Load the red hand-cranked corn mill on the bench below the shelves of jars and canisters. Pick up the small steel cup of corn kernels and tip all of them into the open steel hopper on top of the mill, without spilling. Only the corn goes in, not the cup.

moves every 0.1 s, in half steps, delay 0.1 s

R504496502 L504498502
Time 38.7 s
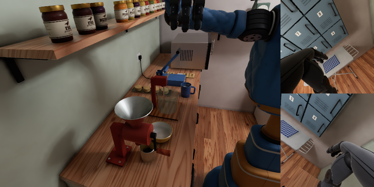C531 R529512349500600500466500406096t517487622i529606624m506607625r482607621e534515430 L629497326500600499534500594096t517513622i529394623m506393625r482393621e711471330

R508506496498504498500
R512520488498508496500
R515536480496514494500
R521548473494520492500
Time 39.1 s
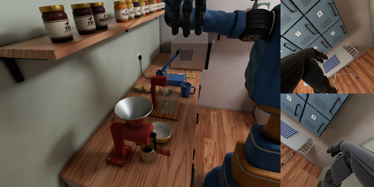C531 R530515347502600499462500407096t517487622i529606623m506607625r482607621e534516430 L629497326501600500534500594096t517513622i529394623m506393625r482393621e711471330

R525562467490524490500
R525576465488528488500
R527586465488530488500
R525588467488532488500
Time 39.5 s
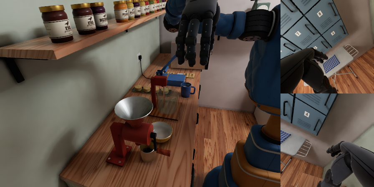C531 R535531339509599490444497417096t517487622i529606623m506607625r482607621e533521432 L629497326501600500534500594096t517513622i529394623m506393625r482393621e711471330

R525590471486532490500
R525592475486532492500
R524594481486532492500
R522596485486532494500
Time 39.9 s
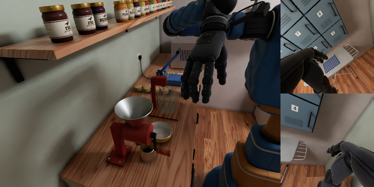C531 R540552332512597478426494433096t517487622i529606623m506607625r482607621e533526434 L629497326501600500534500594096t517513622i529394623m506393625r482393621e711471330

R522596491484534496500
R522594497484534496500e500512484
R520592503484532498500e499512478
R518592508484532500500e497514470
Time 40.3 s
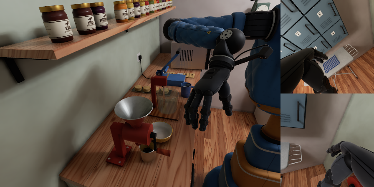C531 R544574330508593464411490455096t517487622i529606623m506607625r482607621e532529432 L629497326501600499534500594096t517513622i529394623m506393625r482393621e711471330

R518592516484534500500
R517590522484534500500
R517588530486534502500
R515586536486534504500
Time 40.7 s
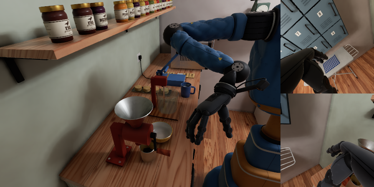C531 R546595333497588453403486480096t517487622i529606623m506607625r482607621e532534425 L629497326501600500534500594096t517513622i529394623m506393625r482393621e711471330

R511582544484532506500
R507578552484532506500
R505568556486530506500e512562484
R501556554488526506500e512562504
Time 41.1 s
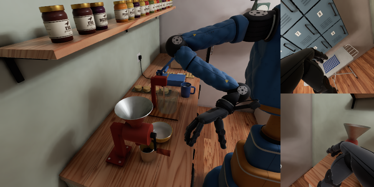C531 R548613343480582446402481506096t517487622i529606623m506607625r482607621e533544415 L629497326501600500534500594096t517513622i529394623m506393625r482393621e711471330

R497548554490522504500e513556520
R493540552492520504500e513554536
R491532550494516504500e515550550
R489526550494514504500e518544558
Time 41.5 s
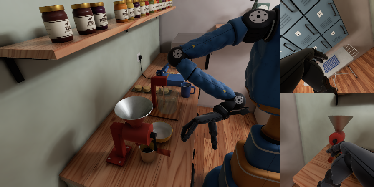C531 R546624355468577444405478524096t517487622i529606623m506607625r482607621e536557420 L629497326501600500534500594096t517513622i529394623m506393625r482393621e711471330

R485524552494514504500e520538561
R479520553494512504500e518526564
R475516551494510504500e518516566
R473514551494508504500e520512567
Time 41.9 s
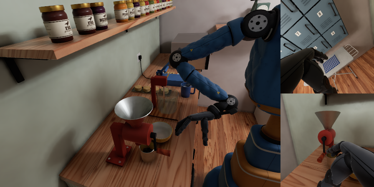C531 R541629366461573444409477534096t517487622i529606623m506607625r482607621e540565433 L629497326501600500534500594096t517513622i529394623m506393625r482393621e711471330

R467510551496506502500e518500568
R461506547496504500500e516490566
R459504545496502500500e518486564
R457504543496500500500e520482561
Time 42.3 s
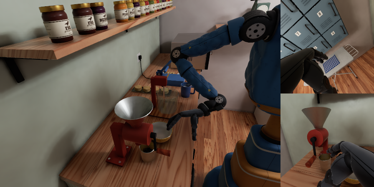C531 R532632376458571443410478538096t517487622i529606623m506607625r482607621e543565448 L629497326501600500534500594096t517513622i529394623m506393625r482393621e711471330

R451502539498496498500e518474558
R445500537498494496500e517470556
R439498536498492496500e517468552
R427500532498486492500e517464548
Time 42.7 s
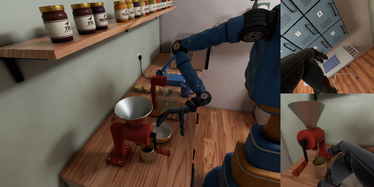C531 R521633384462571441408481535096t517487622i529606623m506607625r482607621e547559461 L629497326501600500534500594096t517513622i529394623m506393625r482393621e711471330

R421502528498482488500e517466544
R421504522500478486500e517478534
R426504514500476486500e513488522
R442506508500478486500e508500510
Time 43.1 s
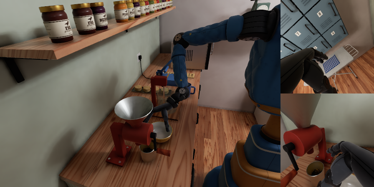C531 R503634389479574436403490520096t517487622i529606623m506607625r482607621e551552470 L629497326501600500534500594096t517513622i529394623m506393625r482393621e711471330

R460506501500482488500e504508502
R474504501498486492500e500510496
R484502500498492494500e498508494
R494500500500496496500e498504496
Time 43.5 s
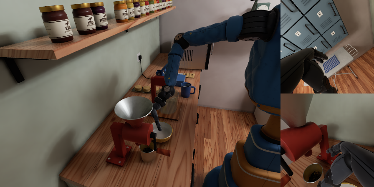C531 R495637389494574433400499507096t517487622i529606623m506607625r482607621e552553471 L629497326501600500534500594096t517513622i529394623m506393625r482393621e711471330

hold
hold
hold
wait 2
R506494502
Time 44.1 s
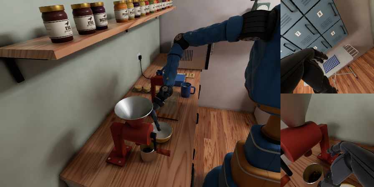C531 R494637389496574433400500506096t517487622i529606623m506607625r482607621e552553471 L629497326501600500534500594096t517513622i529394623m506393625r482393621e711471330

hold
hold
hold
R500512490
R497528478500498500500e504546482
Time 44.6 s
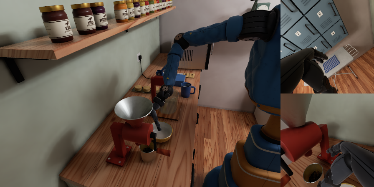C531 R495636389496574433400500506096t517487622i529606623m506607625r482607621e552553471 L629497326501600500534500594096t517513622i529394623m506393625r482393621e711471330

R495536470498498502500e511562480
R499538468498496502500e513562476
R501538468e513560472
R501538470e513558470
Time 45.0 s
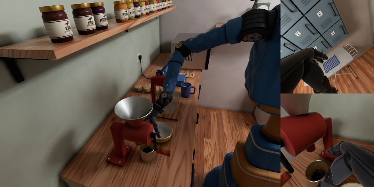C531 R494645383497574432400500505096t517487622i529606623m506607625r482607621e554565467 L629497326501600500534500594096t517513622i529394623m506393625r482393621e711471330

R501536470498500500500e513554468
R501532472e513546470
R501524480e509534474
R502514488e506520482
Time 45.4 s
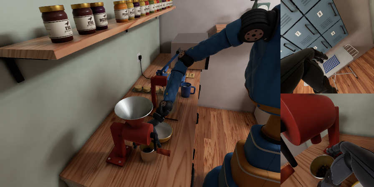C531 R493654376497573432400500504096t517487622i529606623m506607625r482607621e557577460 L629497326501600500534500594096t517513622i529394623m506393625r482393621e711471330

R504504494e502508490
Re500502496
R502496502
Rt500502501i500498501m500497500r500497500
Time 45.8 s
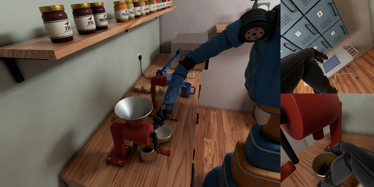C531 R493656374497573432400500504096t517487622i529606623m506607625r482607621e558579458 L629497326501600499534500594096t517513622i529394623m506393625r482393621e711471330

Rt500504501i500496501m500495500r500495500
Rt500504501i500496501m500495500r500495500
Rt500504501i499494500m500495500r500495500
Rt500508501i499494500m500495500r500495500
Ri500495500m500495500r500495500
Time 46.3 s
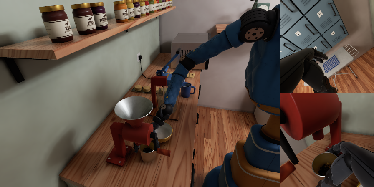C531 R493656374497573432400500504092t517492623i528600625m506601625r483601621e557579458 L629497326501600500534500594096t517513622i529394623m506393625r482393621e711471330

Ri499495500m500495500r500495500
Rt500503500i499495500m500495500r500495500
Rt500503500i500495500m500495500r500495500
Rt500503500i499495500m500495500r500495500
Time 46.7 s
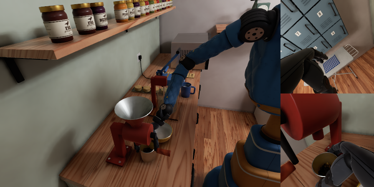C531 R493656374497573432400500504078t517499624i528593625m506595624r483594621e557579458 L629497326501600500534500594096t517513622i529394623m506393625r482393621e711471330

Rt500503500i499495500m500495500r500495500
Rt500503500i499495500m500495500r500495500
Rt499503500i500499500m500495500r500495500
Rt500499500i500499500m500499500r500495500
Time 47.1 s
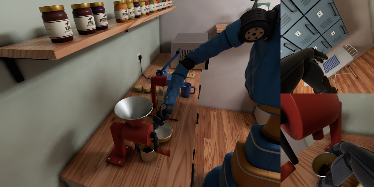C531 R493656374497573432400500504069t517502624i527588625m506589625r484588621e557579458 L629497326501600500534500594096t517513622i529394623m506393625r482393621e711471330

Rt500506500i500496500m500499500
Rt500512500i499493500m500498500
Rt501517500i499491500m500496500r500499500
R502490504t501515500
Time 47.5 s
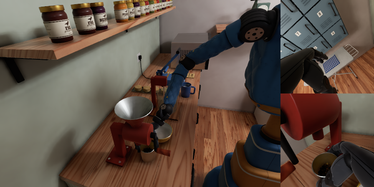C531 R493656374497573432400500504068t517503624i527587625m506588625r484583621e557579458 L629497326501600500534500594096t517513622i529394623m506393625r482393621e711471330

R498482510t501516500i499489500m500493499r500498500
R490478518r500498500
R485476526
R479474537500502500500t502516500
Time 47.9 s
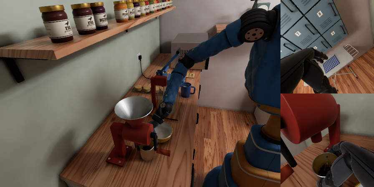C531 R492654376497573432400500504066t516504624i527586625m506588624r484582621e557577459 L629497326501600500534500594096t517513622i529394623m506393625r482393621e711471330

R473472545
R471472549500502500500
R473470551
R475466549500504500500
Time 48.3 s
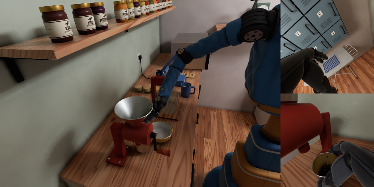C531 R486649385496573432400500505066t516504624i527586625m506588624r484582621e555571464 L629497326501600500534500594096t517513622i529394623m506393625r482393621e711471330

R477462547
R483454542500504502500
R491448536500504502500
R499444530500504500500t503516500m500494500e503460528
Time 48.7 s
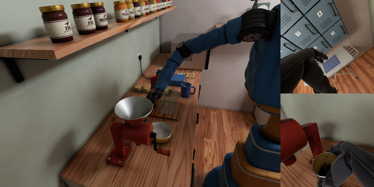C531 R480641395494573432400500508066t516504624i527586625m506588624r484582621e555563469 L629497326501600500534500594096t517513622i529394623m506393625r482393621e711471330

R503448522500504500500e507466526
R502466514
hold
hold
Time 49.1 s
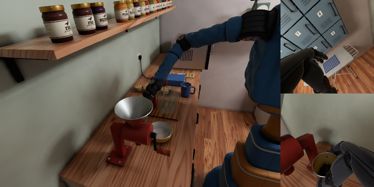C531 R480631400493574433401500510066t517504624i527586625m506587625r484581621e556556474 L629497326501600500534500594096t517513622i529394623m506393625r482393621e711471330

hold
R504496502
hold
hold
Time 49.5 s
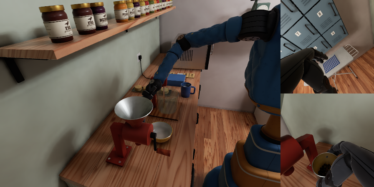C531 R480631400493573432401500510066t517504624i527586625m506587625r484581621e556556474 L629497326501600500534500594096t517513622i529394623m506393625r482393621e711471330

R504496504
hold
hold
hold
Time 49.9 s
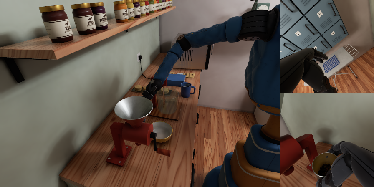C531 R480631400493573432401500510066t517504624i527586625m506587625r484581621e556556475 L629497326501600500534500594096t517513622i529394623m506393625r482393621e711471330

R506476504504500502500
R506458506508500504500e504476514
R508450506510500504500e519494522
R508444510514498506500e529508525
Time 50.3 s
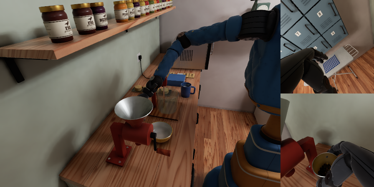C531 R480626401491576436401497511066t517504624i527586625m506587625r484581621e556553476 L629497326501600500534500594096t517513622i529394623m506393625r482393621e711471330

R510440510518494508500e529508523
R510434510518492510500e525504519
R506418512520492509500e522504517
R504400512524490511500e518500516
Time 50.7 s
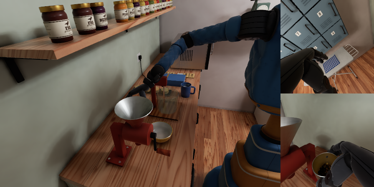C531 R481613403489583446401491506066t518504624i527586625m506587625r484581621e563554482 L629497326501600500534500594096t517513622i529394623m506393625r482393621e711471330

R504392508524490511500e512500510
R502392504522490511500e502508498
R498392496522490513500e490514486
R494394486522490513500e475518473
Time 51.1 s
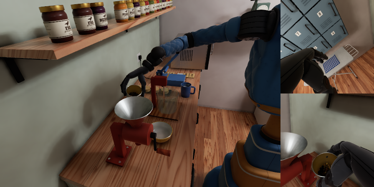C531 R481590405485591461402482496066t518504624i527586625m506587625r484581621e566555484 L629497326501600500534500594096t517513622i529394623m506393625r482393621e711471330

R489402472520488513500e459518457
R485412460520488513500e449512447
R485428450518490512500e444502441
R485444444516492512500e446494439
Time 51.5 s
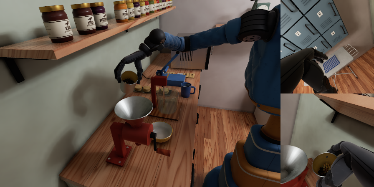C531 R478571399479594474405474485066t518504624i527586625m506587625r484581621e558559476 L629497326501600500534500594096t517513622i529394623m506393625r482393621e711471330

R485462444514494512500
R487474446512494510500
R491486456512494510500
R495494466512494512500
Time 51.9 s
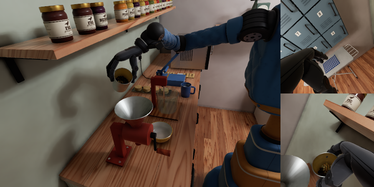C531 R474564386473595483408470476066t518504624i527586625m506587625r484581621e548555465 L629497326501600500534500594096t517513622i529394623m506393625r482393621e711471330

R499504478518494516500
R504508488523494519500
R506508492525492521500
R508508492527492521500t500517500m500495499e494498490
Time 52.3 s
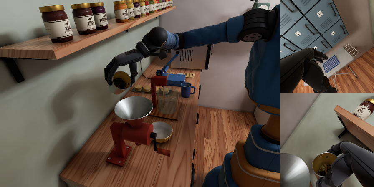C531 R472566382462592496413463467066t518504624i527586625m506587625r484581621e545550462 L629497326501600500534500594096t517513622i529394623m506393625r482393621e711471330

R508506490527492523500e494498490
R508502488527492523500
R510502490527494523500
R510504492525494523500
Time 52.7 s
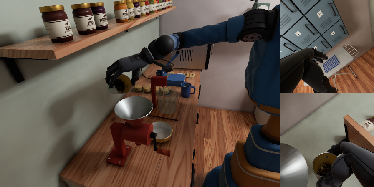C531 R473567380446583512423457454066t517504624i527586625m506587625r484581621e543549460 L629497326501600500534500594096t517513622i529394623m506393625r482393621e711471330

R510502492523492521500e496502490
R510500492521494519500e496504490
R510498492516496518500
R510498494516496516500
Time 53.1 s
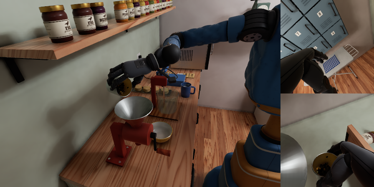C531 R474568378433571522432454443066t517504624i527586625m506587625r484581621e542549459 L629497326501600500534500594096t517513622i529394623m506393625r482393621e711471330

R508498496514496516500
R508498494514494516500e498506492
R510498494514496514500
R510496494512496514500
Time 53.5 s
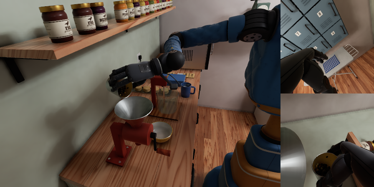C531 R474568377424560527440453435066t517504624i527586625m506587625r484581621e542548457 L629497326501600500534500594096t517513622i529394623m506393625r482393621e711471330

R510496494512496516500
R510496496514496516500
R510496494514496516500
R512498494512496516500
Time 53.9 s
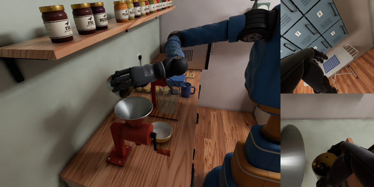C531 R475568375417547530447454429066t517504624i527586625m506587625r484581621e541547456 L629497326501600500534500594096t517513622i529394623m506393625r482393621e711471330

R512498496512496516500
R510498496512496516500e498504492
R510498494512496516500
R510498496512496516500
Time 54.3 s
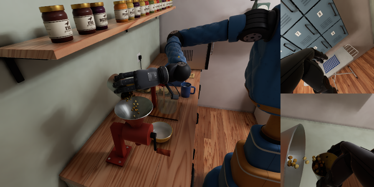C531 R477568373411534531455455423066t517504624i527586625m506587625r484581621e540546455 L629497326501600500534500594096t517513622i529394623m506393625r482393621e711471330

R512498496514494516500
R512498494514494518500
R512498494515494520500
R512500494515496520500
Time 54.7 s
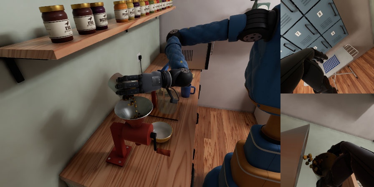C531 R479568372407519530464459416066t517504624i527586625m506587625r484581621e539545453 L629497326501600500534500594096t517513622i529394623m506393625r482393621e711471330

R512500494515496520500e494494486
R512498496512496518500
R508498500506498510500
hold
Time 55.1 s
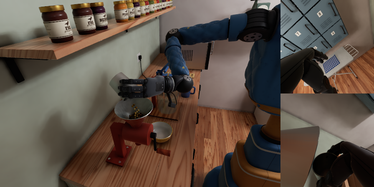C531 R480568370404503529472463411066t517504624i527586625m506587625r484581621e538543451 L629497326501600500534500594096t517513622i529394623m506393625r482393621e711471330

R504496502
hold
hold
hold
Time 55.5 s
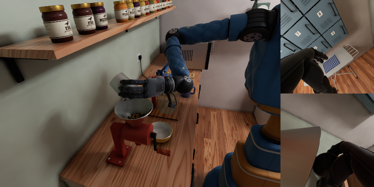C531 R480568370404503529473463411066t517504624i527586625m506587625r484581621e538543450 L629497326501600500534500594096t517513622i529394623m506393625r482393621e711471330

hold
hold
R504494512494502492500
R507492522488504482500
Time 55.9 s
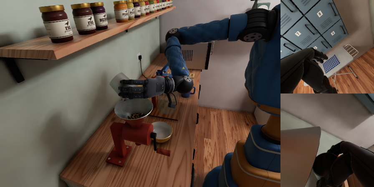C531 R480568370404504529472463412066t517504624i527586625m506587625r484581621e538543450 L629497326501600500534500594096t517513622i529394623m506393625r482393621e711471330

R509490530483506476500
R509486534479506475500
R509488538477508473500
R509490540477508473500e527530531
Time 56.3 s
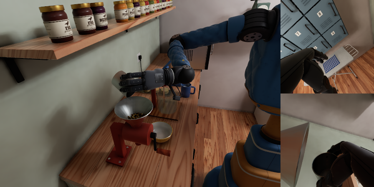C531 R482567377409526531460457419066t517504624i527586625m506587625r484581621e543552458 L629497326501600500534500594096t517513622i529394623m506393625r482393621e711471330

R509492540477508475500e527526529
R509496542477508475500e529528527
R509498544475508473500
R509502544475508473500
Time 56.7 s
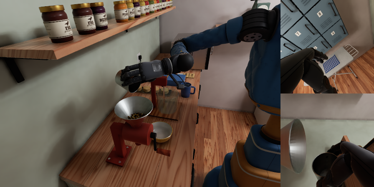C531 R483568386418550529446453430066t517504624i527586625m506587625r484581621e550559465 L629497326501600500534500594096t517513622i529394623m506393625r482393621e711471330

R509504544475510475500
R507508544475510475500
R505510542475508475500
R507514540473508477500e530522517
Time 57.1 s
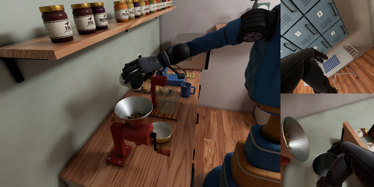C531 R485571395433571523432454443066t517504624i527586625m506587625r484581621e557566470 L629497326501600500534500594096t517513622i529394623m506393625r482393621e711471330

R507518538473510477500
R505522538473510477500
R503528534473510477500
R503532532473508477500
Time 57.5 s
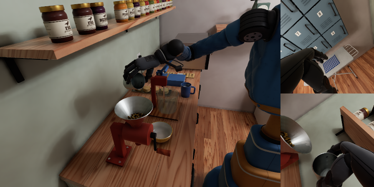C531 R486577403449585510420457458066t517504624i527586625m506587625r484581621e564572473 L629497326501600500534500594096t517513622i529394623m506393625r482393621e711471330

R501534528471508479500
R499540526471510479500
R499544520471510479500e524522499
R498548516471510479500
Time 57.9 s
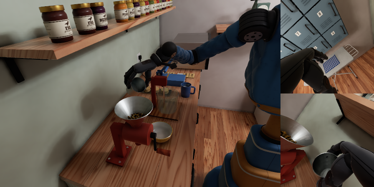C531 R486586408465593494411464472066t517504624i527586625m506587625r484581621e571578474 L629497326501600500534500594096t517513622i529394623m506393625r482393621e711471330

R496554512471510481500
R494558506469510481500
R494560502469510481500
R492564498470510483500
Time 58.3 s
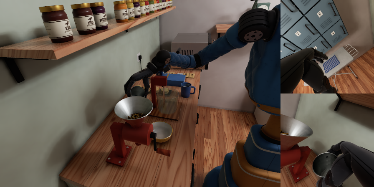C531 R484599409479594474404474486066t517504624i527586625m506587625r484581621e576584472 L629497326501600500534500594096t517513622i529394623m506393625r482393621e711471330

R490568492470510483500
R492570488470510483500
R492570484468512485500
R492572482468512485500
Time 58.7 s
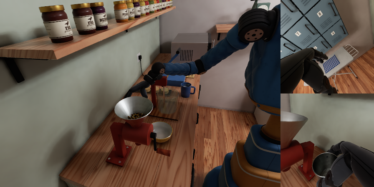C531 R482615406489588453401486499066t517504624i527586625m506587625r484581621e579591466 L629497326501600500534500594096t517513622i529394623m506393625r482393621e711471330

R491568480468512485500
R493566480470512487500
R497566476480508493500
R503568472488502496500
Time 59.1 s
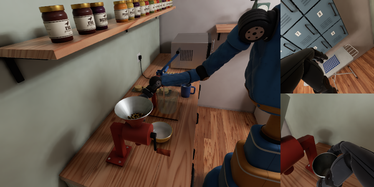C531 R480631400493576435400498509066t516504624i527586625m506587625r484581621e581597458 L629497326501600500534500594096t517513622i529394623m506393625r482393621e711471330

R509562466494498498500
R517554458498496500500
R527540451500496500500
R533532451502496500500
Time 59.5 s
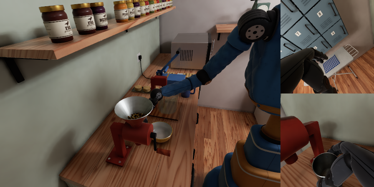C531 R482645391495573432400500507066t516504624i527586625m506587625r484581621e581601451 L629497326501600500534500594096t517513622i529394623m506393625r482393621e711471330

R535524451
R533520451500498500500
R531516457
R527514465500498500500t503516500
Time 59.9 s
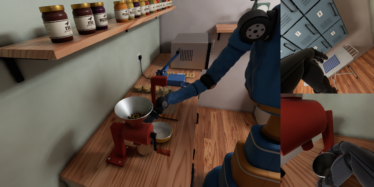C531 R489651380497573432400500505066t516504624i527586625m506587625r484581621e585605444 L629497326501600500534500594096t517513622i529394623m506393625r482393621e711471330

R521512473
R516510482500498500500
R512512490
R508512494t501513500i499492500m500496500
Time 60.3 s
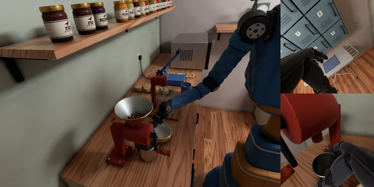C531 R493655374498573432400500504066t518504624i527586625m506587625r484581621e588607440 L629497326501600500534500594096t517513622i529394623m506393625r482393621e711471330

Rt500504500i500497500m500499500
Rt500499500i500501500m500501500r500501500
Rt500499500m500501500r500502500
Rt500499500i500502500m500502500r500503500
Rt500498500i500502500m500503500r500503500
Rt500494500i501507500m500507500r499507500
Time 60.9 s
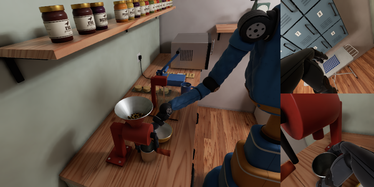C531 R493656374498573432400500504070t517502624i527588625m506589625r484583621e588607439 L629497326501600500534500594096t517513622i529394623m506393625r482393621e711471330

Rt500490499i501512500m500512500r498517500
Rt500488498i501512500m500515500r498518500
hold
R500494500i501505499r499507500
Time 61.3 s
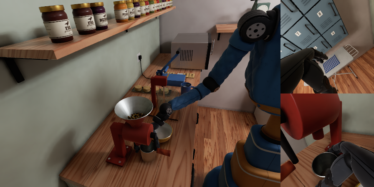C531 R493656374498573432400500504093t517492623i529601625m506602625r483599621e588607439 L629497326501600500534500594096t517513622i529394623m506393625r482393621e711471330

Rr500504500
hold
Rr500501500
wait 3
R504486512
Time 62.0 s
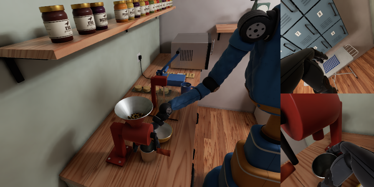C531 R493656374498573432400500504096t517487622i529605624m506607625r482607621e587607439 L629497326501600500534500594096t517513622i529394623m506393625r482393621e711471330

R507472524498500502500
R507460534
R507452540
R509442550
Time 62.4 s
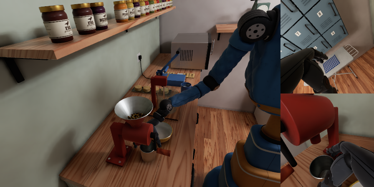C531 R494651378497573432400500504096t517487622i529605624m506607625r482607621e589606443 L629497326501600500534500594096t517513622i529394623m506393625r482393621e711471330

R511438556
R516440558
R518446558
R519456552
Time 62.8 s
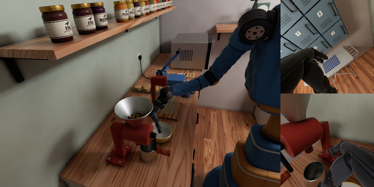C531 R496639390497573432400499504096t517487622i529605624m506607625r482607621e593603454 L629497326501600500534500594096t517513622i529394623m506393625r482393621e711471330

R519468542
R513482524
R504492508
hold
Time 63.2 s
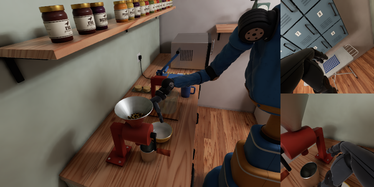C531 R499632398497573432400500504096t517487622i529605624m506607625r482607621e596600462 L629497326501600500534500594096t517513622i529394623m506393625r482393621e711471330

hold
hold
R504496502
hold
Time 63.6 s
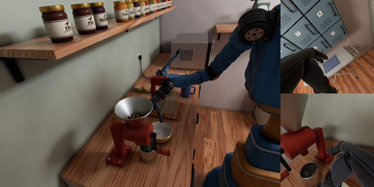C531 R499632398497573432400500504096t517487622i529605624m506607625r482607621e596600462 L629497326501600500534500594096t517513622i529394623m506393625r482393621e711471330

hold
hold
hold
hold
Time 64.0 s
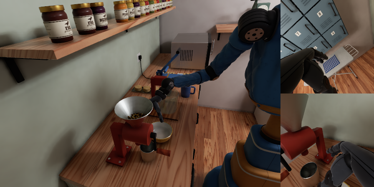C531 R499632399497573432400500504096t517487622i529605624m506607625r482607621e596600462 L629497326501600500534500594096t517513622i529394623m506393625r482393621e711471330

hold
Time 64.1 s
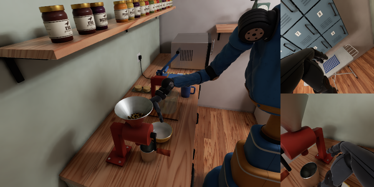C531 R499632399497573432400500504096t517487622i529605624m506607625r482607621e596600462 L629497326501600500534500594096t517513622i529394623m506393625r482393621e711471330

hold
hold
hold
hold
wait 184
done
